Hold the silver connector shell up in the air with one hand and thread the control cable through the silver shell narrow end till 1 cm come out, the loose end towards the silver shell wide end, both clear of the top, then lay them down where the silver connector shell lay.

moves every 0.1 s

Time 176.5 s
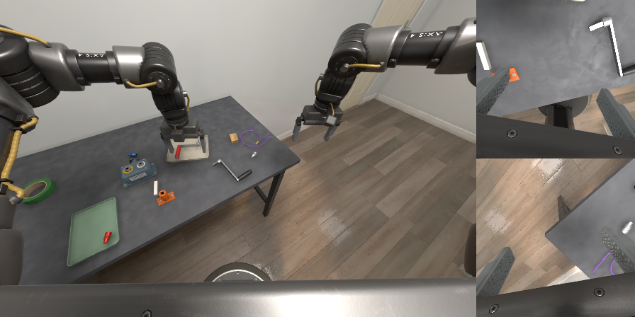C550 R568605361500600500400500499110e606518316 L454611353500600500600500502110e404528321

hold
B504500500
B515500500
B529500500
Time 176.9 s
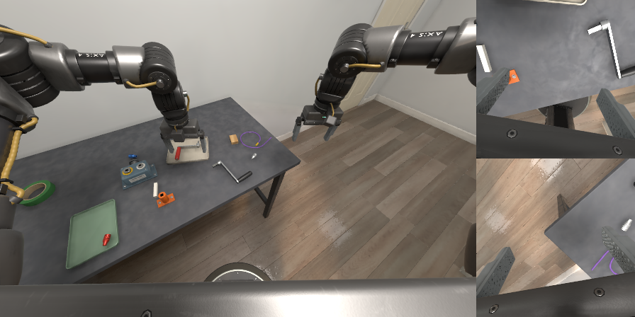C550 R568604362500600501400500499110e606518316 L454611353500600501600500502110e404528322

B542500500
B551500500
B556500501
B557500501
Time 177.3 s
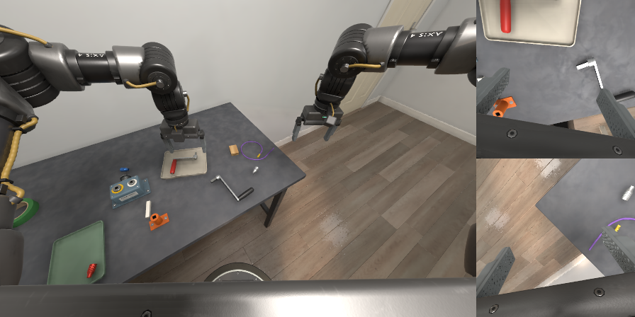C550 R568605361500600500400500499110e606518315 L454612353500600500600500502110e404528321

B552500500
B543500500
B533500500
B520500500
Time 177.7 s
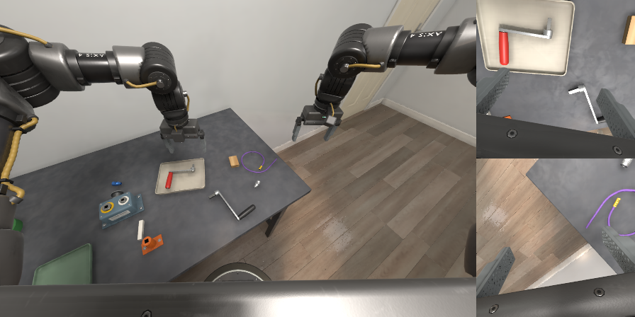C550 R568605361500600500400500499110e606518315 L454612352500600500600500502110e404528320

hold
hold
hold
hold
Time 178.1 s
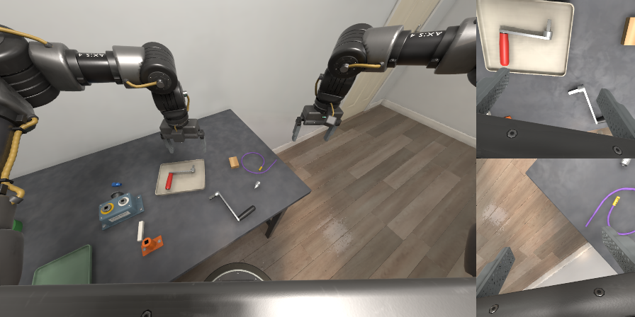C550 R568604361500600500400500499110e606518317 L454611353500600500600500502110e404528322

hold
hold
R500500500
hold
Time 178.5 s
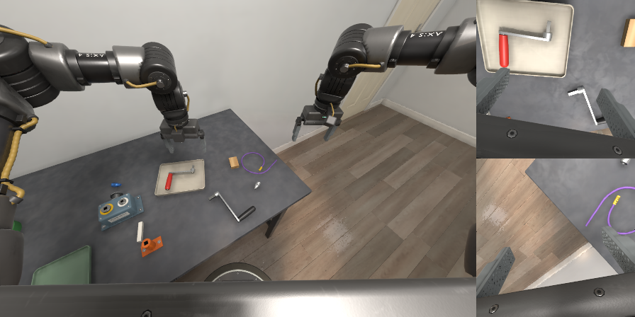C550 R568605361500600500400500499110e606518316 L454611353500600500600500502110e404528321

hold
hold
R499501501500498500500 L506503500500502500497e506496501
R499502501500494500495 L513506498500504500489e513492502
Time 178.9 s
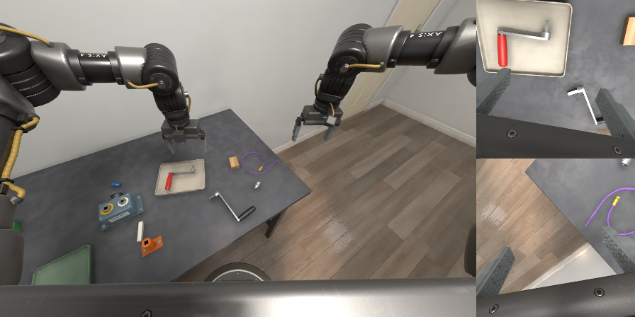C550 R567605361500600500400500496110e606518316 L455612352500600500600500500101e405527321

R498503500500489500500 L525511496500507500500e525488504
R498504500500486500490 L536515494500510500491e533496508
R497505501500483500500 L544518493500513500500e539505511
R496505502500481500496 L547520493500513500490e540512511
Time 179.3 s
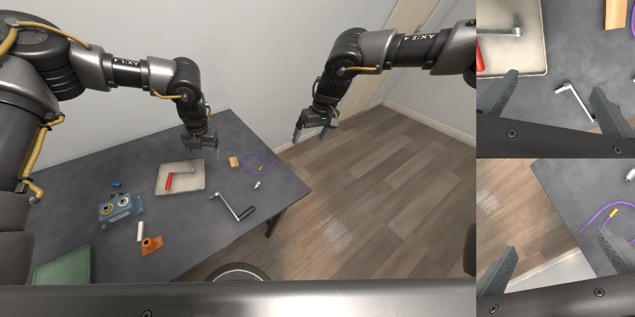C550 R566606362500600500402500479100e604518317 L468618351500600500599500487090e417526325

R495505502500481500500 L548521494500513500500e543514510
R495505501500481500495 L548522493500513499491e544515508
R496505500500481500500 L548522493500513499500
R496505500500481500496 L547522492500512500491
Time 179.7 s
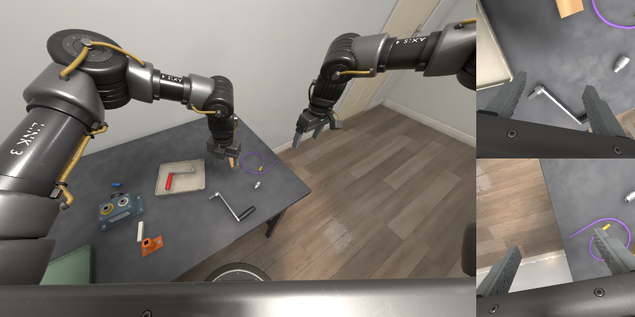C550 R564609362500600500414500449087e602518318 L490628348500600499594500467064e436532328

R496504501500481500500 L547522493501512500500
R496504502500482500495 L546523493501511500491
R495504501500482500500 L544523493500511499500
R495504501500481500496 L543523494500511499494
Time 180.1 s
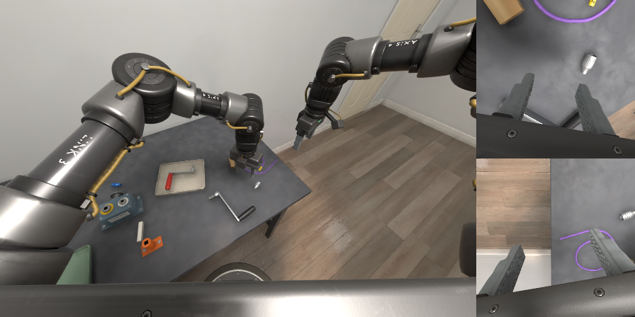C550 R563611363500600500428500430082e600519319 L507637345500600499588500453053e455540327

R495504501500482500500 L538522495501509500500
R496503501500484500500 L533521495501508500500e534526491
R497502500500488500500 L523515496500506500500e521522495
R498501500500493500500 L513509498500503499500
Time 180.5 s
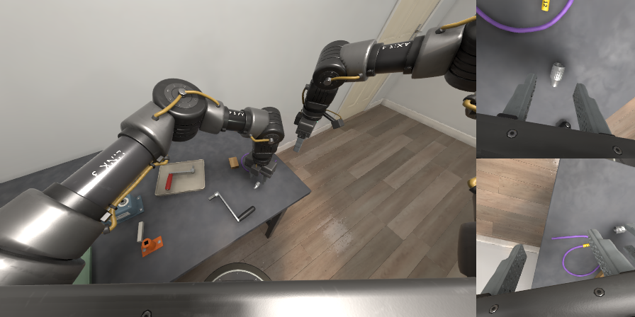C550 R561612363500600500447500415078e598519320 L521645343500600499582500443047e469550324

hold
L501500500501500500497
L500500499500500500497
hold
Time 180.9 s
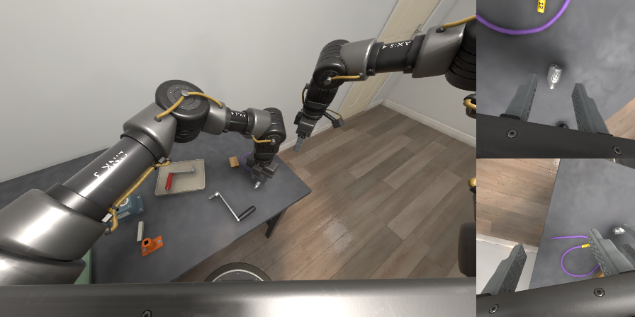C550 R561612363500600500448500415078e598519320 L522646343500600500582500443044e470551324

hold
hold
hold
L499503500
L499508501
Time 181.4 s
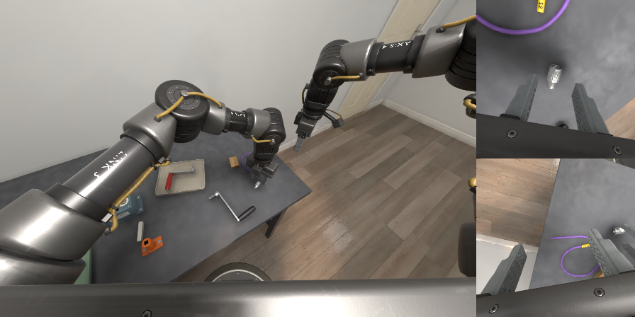C550 R561612363500600500448500415078e598519319 L522646343500600500582500443044e470551324

L499515501
L499521501
L499521500
L500519500
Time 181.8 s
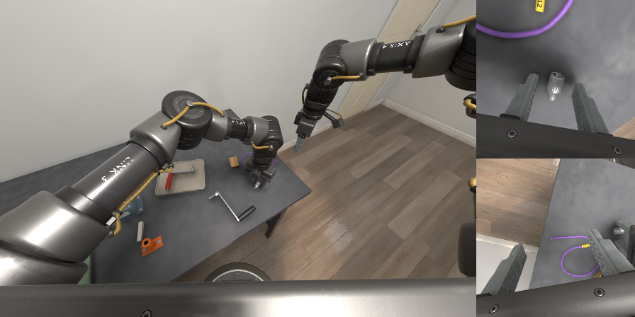C550 R561612363500600500448500415078e598519319 L522653343500600499582500443044e471557324

L500512500
L500506500
hold
hold
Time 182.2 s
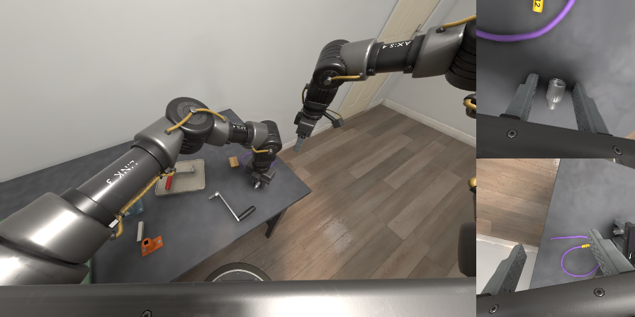C550 R561612363500600500448500415078e598519319 L522657343500600500582500443044e471559323

L500500500500500500460
L500500500500500500460
L500500499500500500460
L500500499500500500467
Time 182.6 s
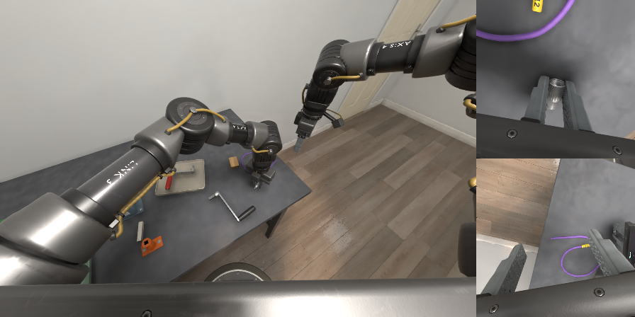C550 R561612363500600500448500415078e598519319 L522657343500600500582500443018e471559323

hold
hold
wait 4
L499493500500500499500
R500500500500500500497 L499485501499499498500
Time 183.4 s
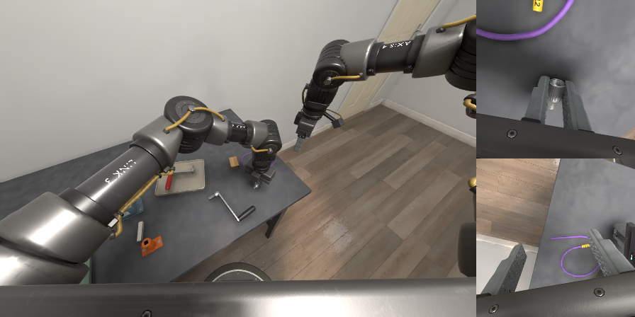C550 R561612363500600500448500415078e598519319 L522656343500600500582499443018e471559323

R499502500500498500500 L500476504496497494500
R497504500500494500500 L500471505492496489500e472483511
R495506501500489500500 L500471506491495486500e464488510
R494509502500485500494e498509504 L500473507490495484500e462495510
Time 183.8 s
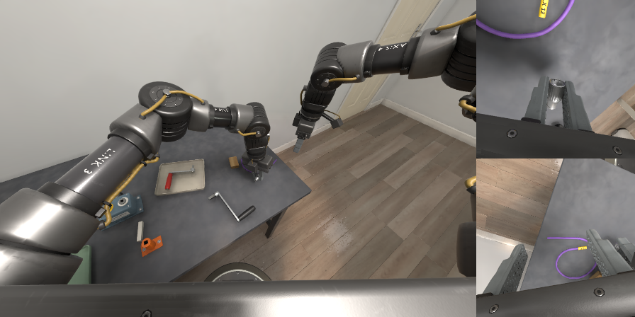C550 R560614363500600500458500409069e597519320 L522644345517598490584481449018e460553327

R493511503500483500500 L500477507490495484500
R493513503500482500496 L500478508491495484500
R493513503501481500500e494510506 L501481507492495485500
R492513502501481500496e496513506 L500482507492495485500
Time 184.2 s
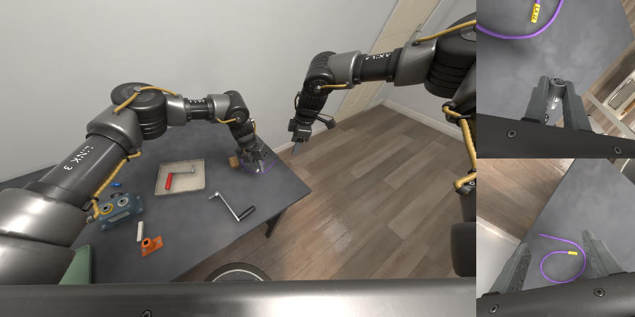C550 R557618364500600500480500402065e595523322 L522636348536591481581459457018e446554330

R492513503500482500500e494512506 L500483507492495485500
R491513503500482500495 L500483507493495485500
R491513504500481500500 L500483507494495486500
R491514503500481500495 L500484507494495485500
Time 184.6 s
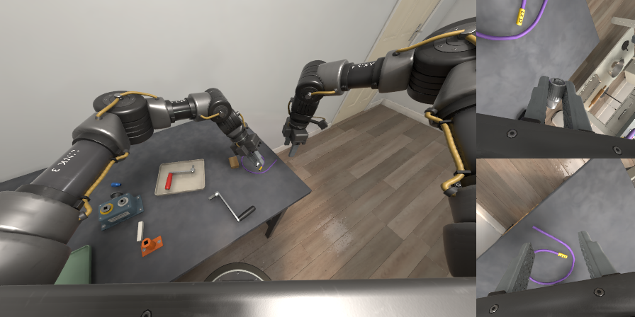C550 R553625366500600500511500401051e592527325 L522628351558578475571437470018e434558330

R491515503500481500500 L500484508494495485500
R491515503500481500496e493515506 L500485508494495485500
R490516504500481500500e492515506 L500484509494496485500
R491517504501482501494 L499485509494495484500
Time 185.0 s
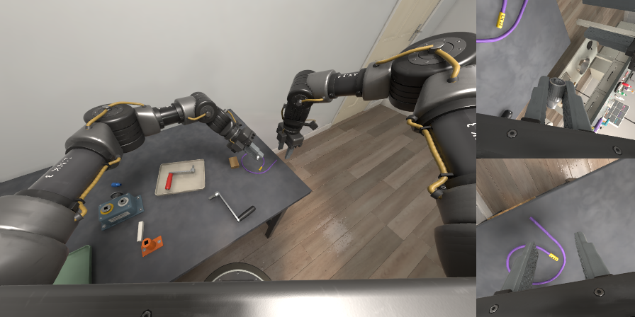C550 R549632368500600500538500407041e588533327 L522622355575561474558421480018e425565329

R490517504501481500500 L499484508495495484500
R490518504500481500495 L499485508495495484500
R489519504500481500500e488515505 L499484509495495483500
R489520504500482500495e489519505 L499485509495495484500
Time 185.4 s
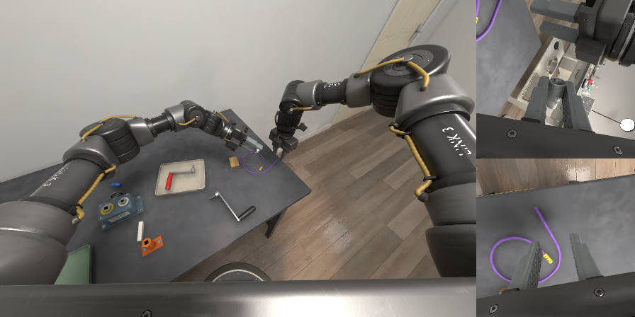C550 R545639369500600500561500421031e582538330 L522615359589540476539408490018e418574327

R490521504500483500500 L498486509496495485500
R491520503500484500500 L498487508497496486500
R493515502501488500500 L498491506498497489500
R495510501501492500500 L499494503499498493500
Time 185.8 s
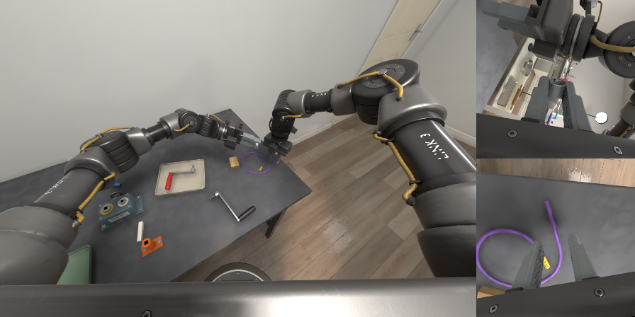C550 R542646370500600500575500434031e577544331 L521611362595524479523403495018e415582324

R499505501500496500500
L501499500500499499500
hold
hold
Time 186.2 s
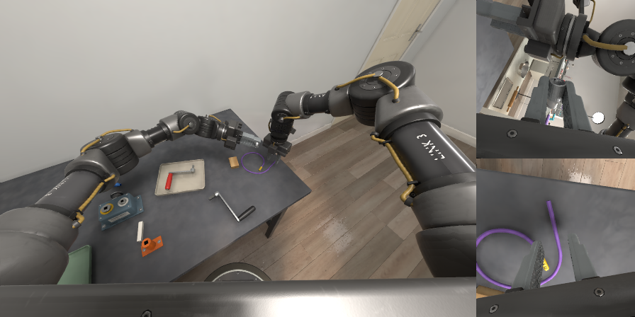C550 R541648371500600500578500437031e576545331 L521610362596521481521402496018e414584323

hold
R499502499
R498506497
R497513495
R496518494500501500500
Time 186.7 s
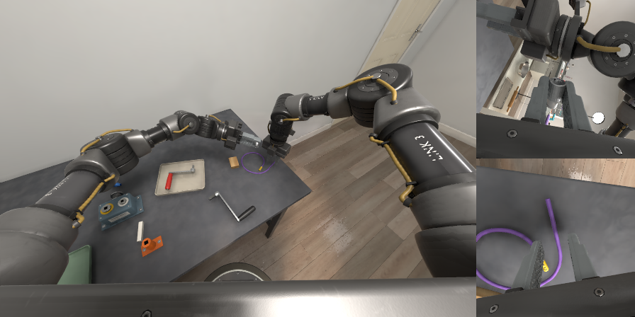C550 R541650370500600500577500437031e576547332 L521610362596521481521402496018e414584323

R496519495e501520502
R497516497e502521500
R499511498e502515500
R499506498
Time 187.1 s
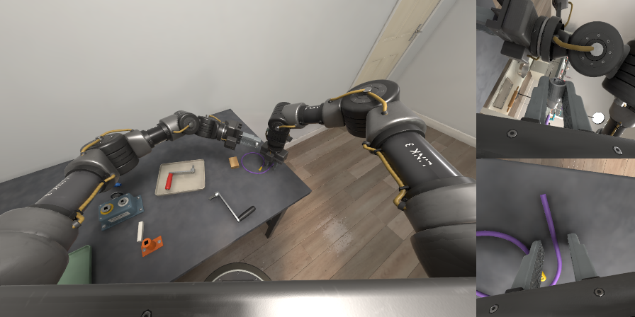C550 R539657368500600500577500436031e576554332 L521610362596521481521402496018e414584323

hold
hold
hold
R500500500500500500469
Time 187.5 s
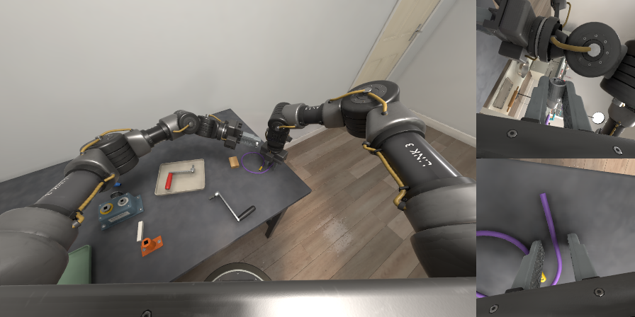C550 R539657368500600500577500436031e576554332 L521610362596521481521402496018e414583323

hold
hold
hold
hold
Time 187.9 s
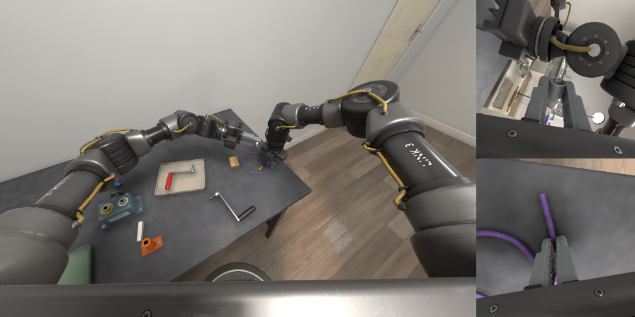C550 R539657368500600500577500436005e576554332 L521610362596521481521402496018e414583323

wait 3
R502497500
R505492501 L502500499
R512482502500499500500 L504500499
R520473502500498501500 L505500498
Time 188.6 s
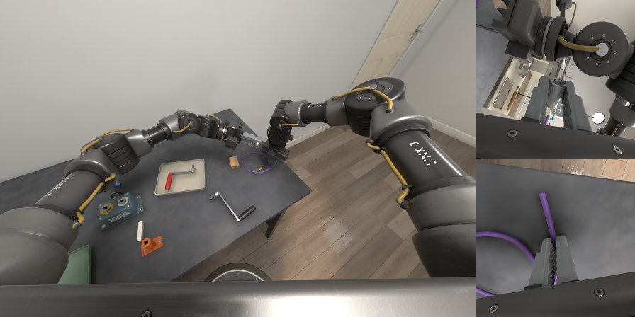C550 R541655368500600500577500436005e579552331 L521610362596521481521402496018e414584323

R523465499501496502500 L505500498
R521462494501495502500 L506500497
R512460487502492502500 L506500498
R502461481502490503500 L505500498
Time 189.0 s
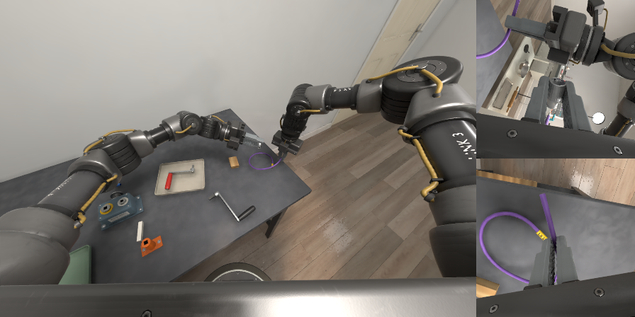C550 R549639366497600502582503442005e591540328 L524610361596521481521402496018e415584323

R491463476502489503500 L504500499
R482466474501489504500e510473491 L503500499
R476471473501489504500 L502500499
R472475473501489504500 L502500499
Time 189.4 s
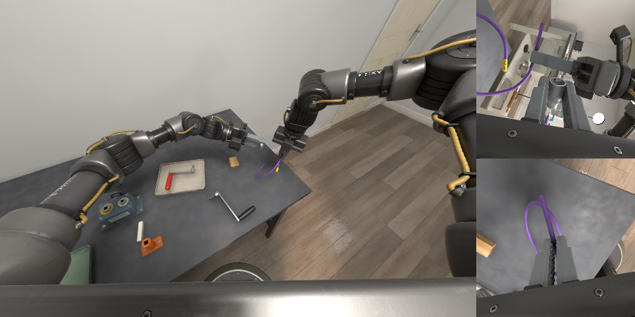C550 R543625356492600504589510456005e597530324 L525611361596521481521402496018e417585323

R469478472501489503500 L502501499
R467479473501490504500 L502500499
R466480474501490504500
R466482476500490504500 L501500499
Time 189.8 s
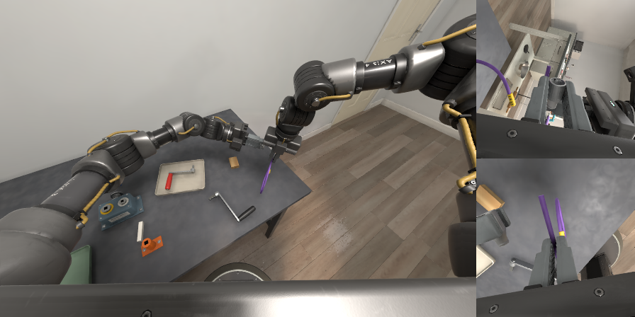C550 R530616345486599505594515470005e594524323 L526611361596521481521402496018e417585323

R469486481500491503500 L501500500
R476490487500494502500
R486494494500497502500
R494497499500498501500
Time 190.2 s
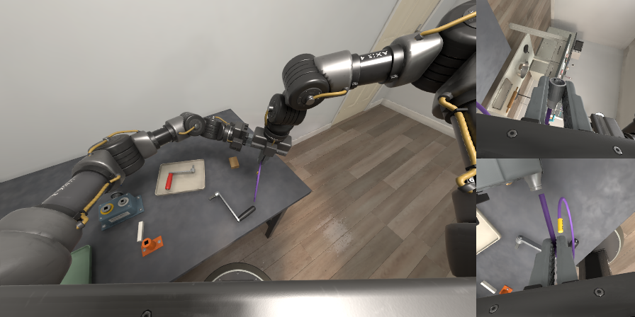C550 R520611339482598504596518479005e589522324 L526611361596521481521402496018e418585323

hold
R500500501
hold
hold
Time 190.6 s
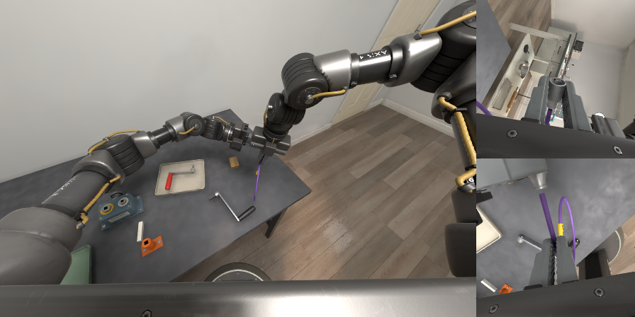C550 R519611339482598504596519481005e589522324 L526611361596521481521402496018e417585323

hold
hold
hold
hold
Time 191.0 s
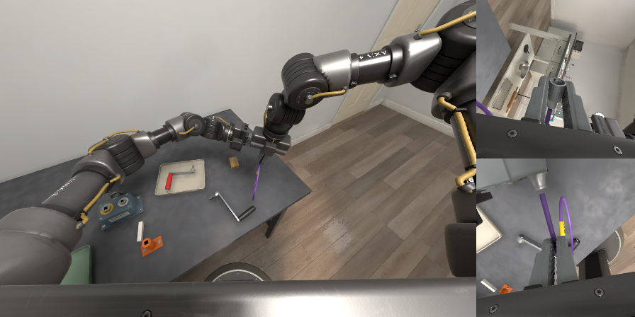C550 R519611339482598504596519480005e589522324 L526611361596521481521402496018e417585323

hold
hold
hold
hold
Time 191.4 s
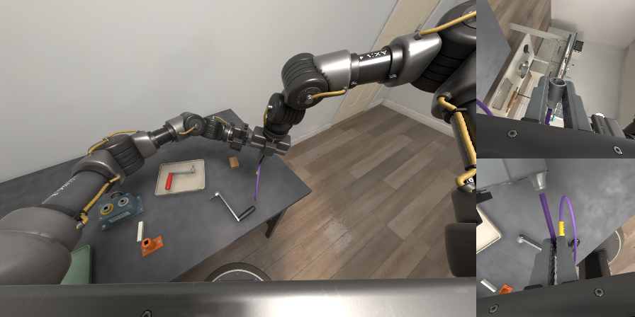C550 R519611339482598504596518480005e589522324 L526611361596521481521402496018e418585323

hold
hold
hold
hold
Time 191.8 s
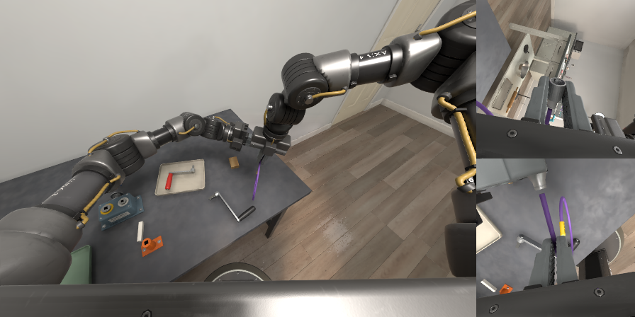C550 R519611339482598504596518480005e589522324 L526611361596521481521402496018e417585323

hold
hold
hold
hold
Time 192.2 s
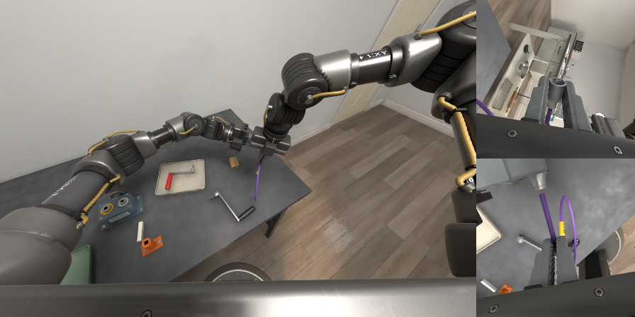C550 R519611339482598504596518480005e589522324 L526611361596521481521402496018e417585323

hold
hold
hold
hold
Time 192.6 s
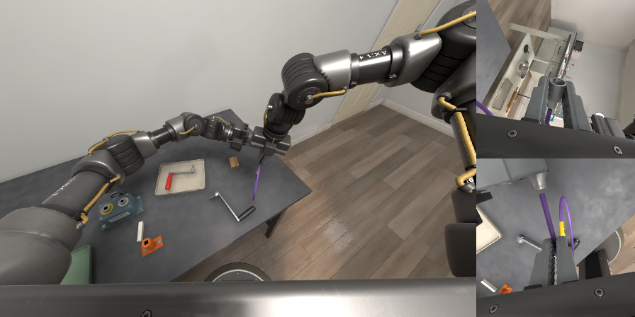C550 R519611339482598504596518480005e589522324 L526611361596521481521402496018e417585323

hold
hold
hold
hold
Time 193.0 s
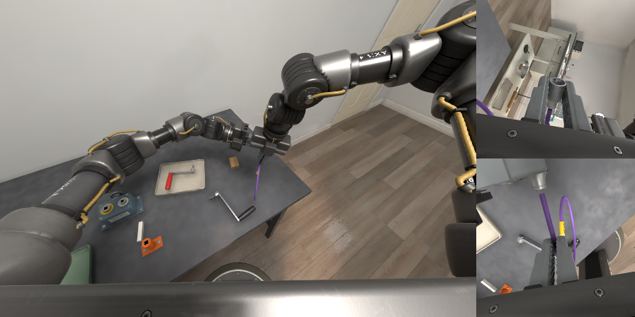C550 R519611339482598504596518480005e589522324 L526611361596521481521402496018e417585323

hold
hold
hold
hold
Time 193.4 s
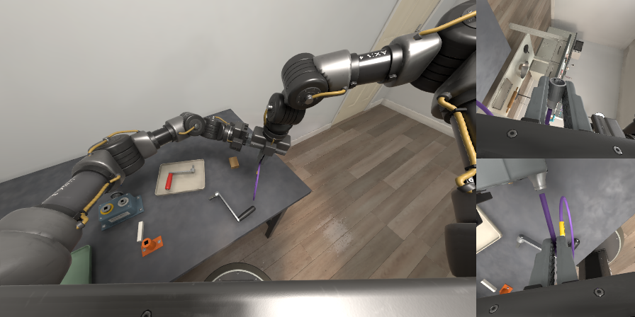C550 R519611339482598504596518480005e589522324 L526611361596521481521402496018e417585323

hold
R500500501
R501500503
R501500504
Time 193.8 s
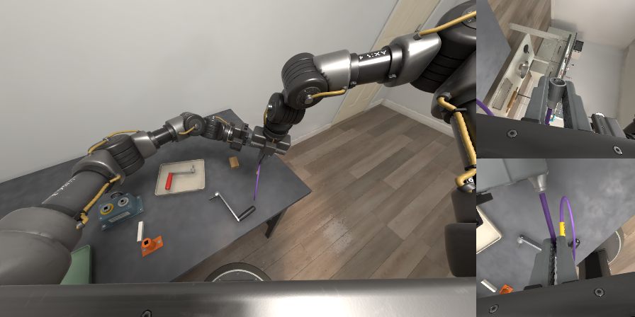C550 R519611340482598504596519480005e589522324 L526611361596521481521402496018e417585323

R501499505e500497499
R501499506e500497499
R502499508e501498499
R502500512
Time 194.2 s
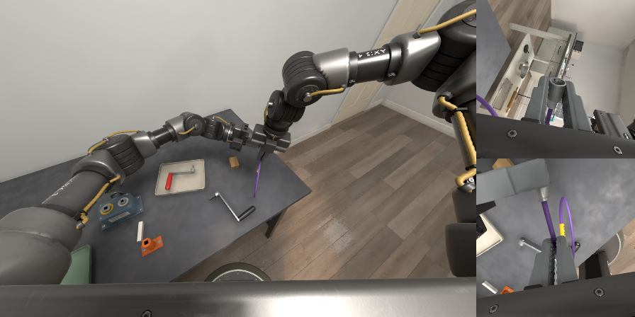C550 R520611343482598503596518480005e588521324 L526611361596521481521402496018e418585323

R503500518
R504500521
R504500520
R503500514
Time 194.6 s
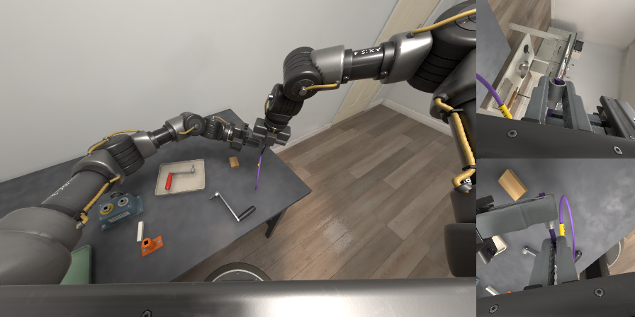C550 R522611350482598503596518481005e588522324 L526611361596521481521402496018e417585323

R502500507
R501499502
hold
hold
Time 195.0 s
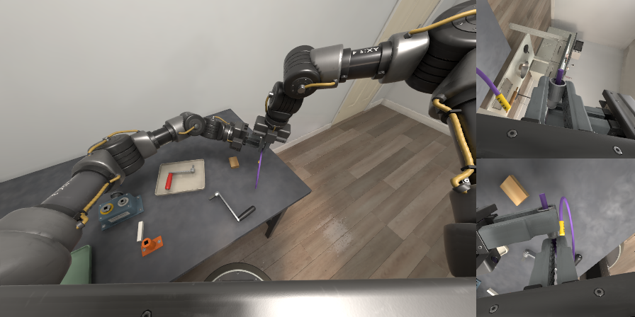C550 R522611352482598504596518481005e588522324 L526611361596521481521402496018e417585323

hold
hold
hold
hold
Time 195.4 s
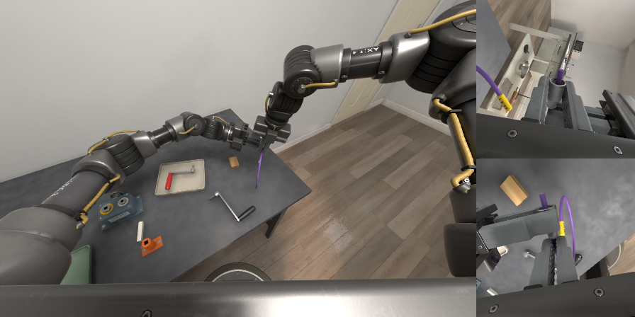C550 R522611352482598504596518480005e588522324 L526611361596521481521402496018e417585323

L500500499500500500522
hold
hold
hold
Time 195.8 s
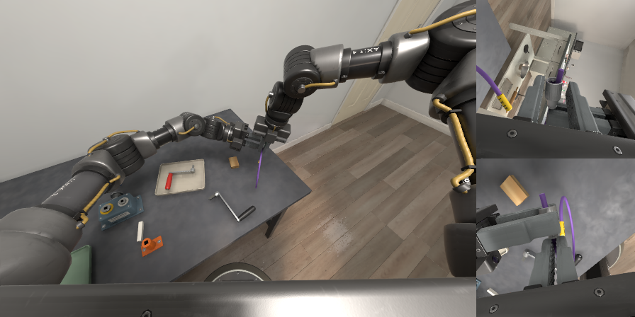C550 R522611352482598504596518480005e588522324 L526611360596521481521402496035e417585323

hold
hold
L497499501
L491498502
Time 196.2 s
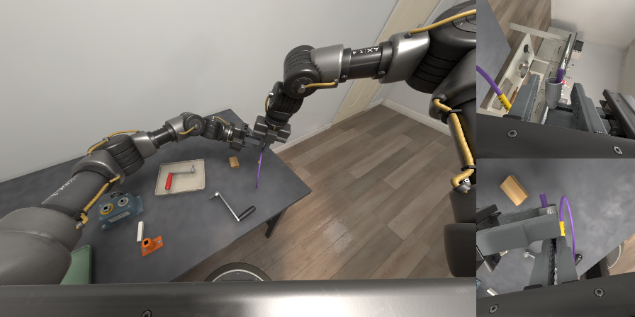C550 R522611352482598504596518480005e588522324 L526611360596521481521402496040e417585323

R500500500 L479496504e484493499
R501500500 L467494506e476490497
R509501498500495498500 L464493506
R522502495500489496500 L471496504
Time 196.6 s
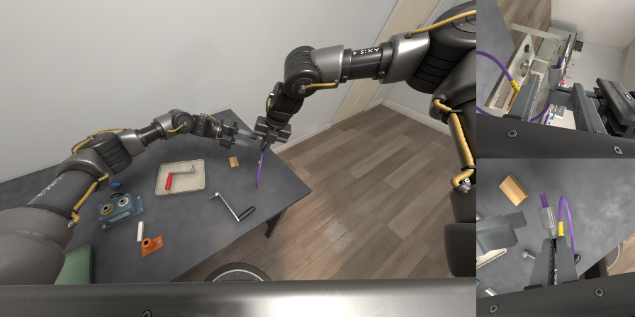C550 R524611352483598503597518483005e588522324 L515609363596521481521402496040e409582322

R532504492499484494500 L483499501
R534506490499482493500 L491500500
R528509489500482493500 L497501499
R520513487501482493500 L498502499
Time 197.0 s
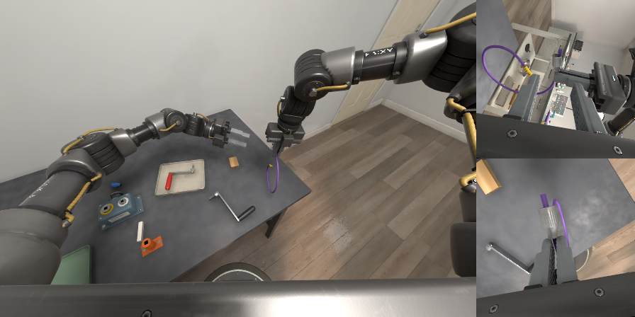C550 R536614349491600500599509507005e592521322 L509609363596521481521402496040e405581321

R508521483501483493500e492502503 L498502498
R494529480501485494500e481509509 L499501498
R483536480501489496500e474518513 L500501499
R477539483501494498500e471524514
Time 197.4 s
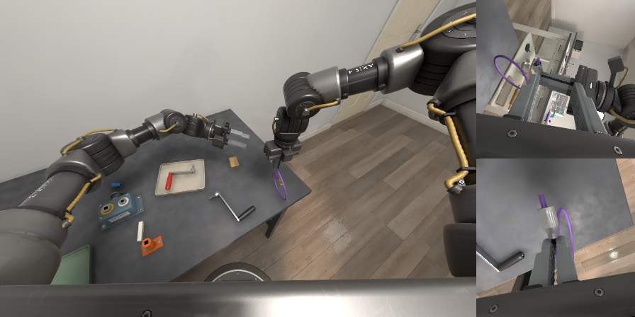C550 R535625341500600500596500528005e586524326 L509609363596521481521402496040e405582321

R475541486500497499500
R476542488
R480543491
R485544494
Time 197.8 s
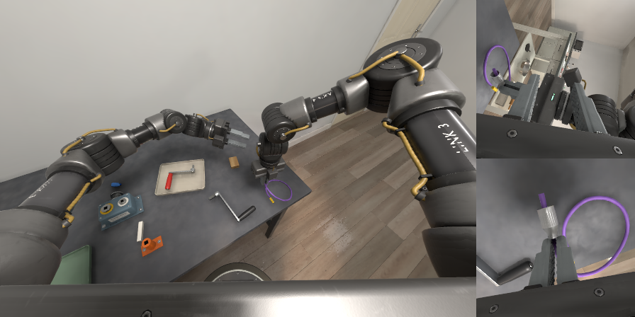C550 R526642336501600500595499531005e575537331 L509609363596521481521402496040e405582321

R491538496
R496527498
R498516499
R500508499
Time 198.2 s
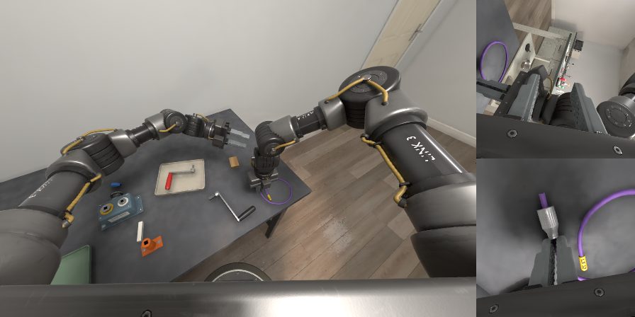C550 R523655335500600500595500531005e571548332 L509609362596521481521402496040e405582321

R500502500
hold
R500500500
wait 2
R500500500500500500517
hold
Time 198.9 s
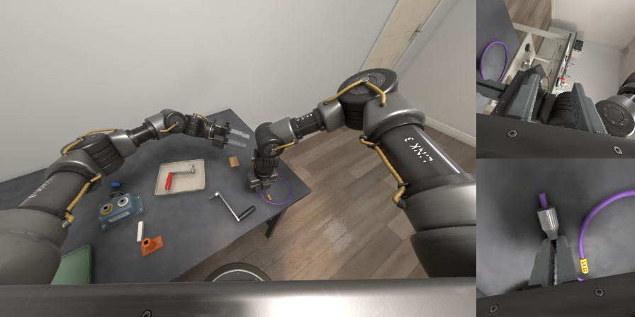C550 R523656335500600500595500531005e571548332 L509609363596521481521402496040e405582321

hold
hold
hold
hold
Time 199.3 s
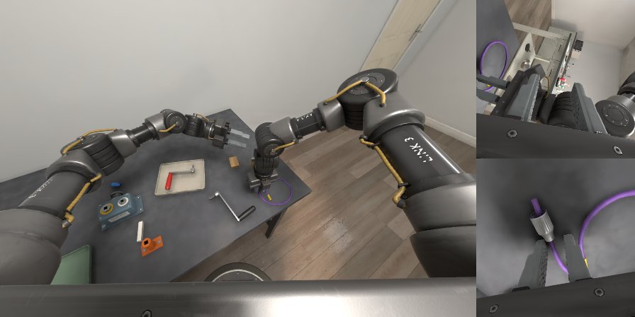C550 R523656335500600500595500531022e571548332 L509609363596521481521402496040e405582321

R500498500
R500496500
R501489498
R501479495e501479498
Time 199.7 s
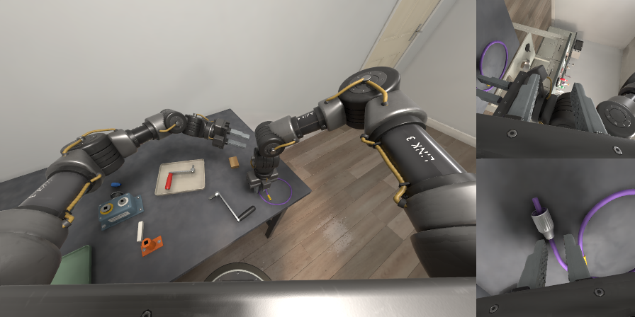C550 R523654335500600500595500531022e572547332 L509609363596521481521402496040e405582321

R501470492e503473497
R500466487
R501470486
R501479489
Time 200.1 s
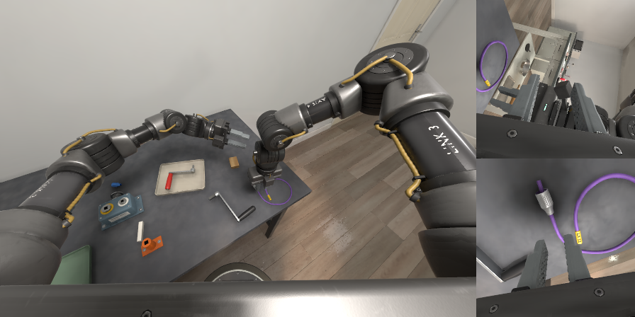C550 R523643331500600500595500531022e573536331 L509609363596521481521402496040e405582321

R501489494
R500496498
hold
hold
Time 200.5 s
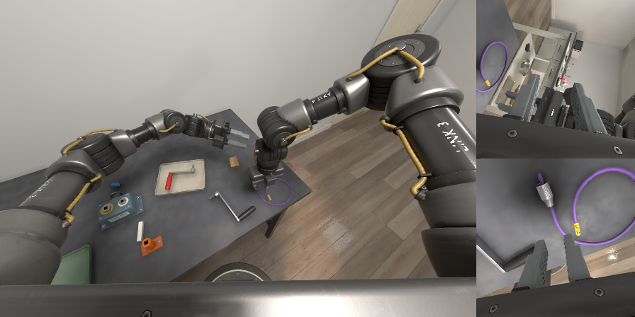C550 R523638329500600500595500531022e574534330 L509609363596521481521402496040e405582321

hold
hold
hold
hold
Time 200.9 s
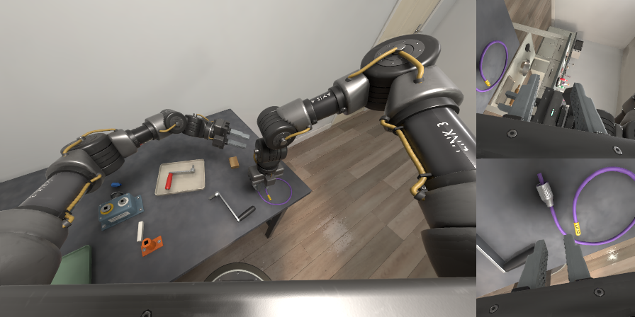C550 R523638329500600500595500531022e574534330 L509609363596521481521402496040e405582321

hold
hold
hold
hold
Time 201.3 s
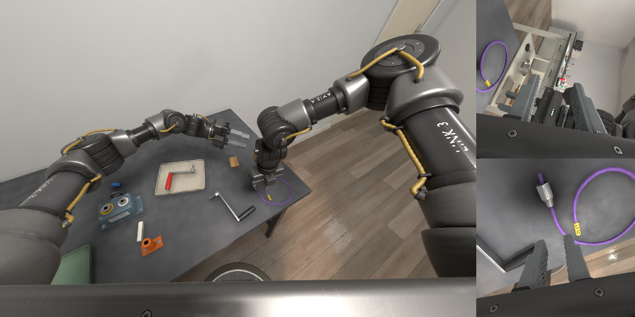C550 R523638329500600500595500531022e574534330 L509609363596521481521402496040e405582321

done
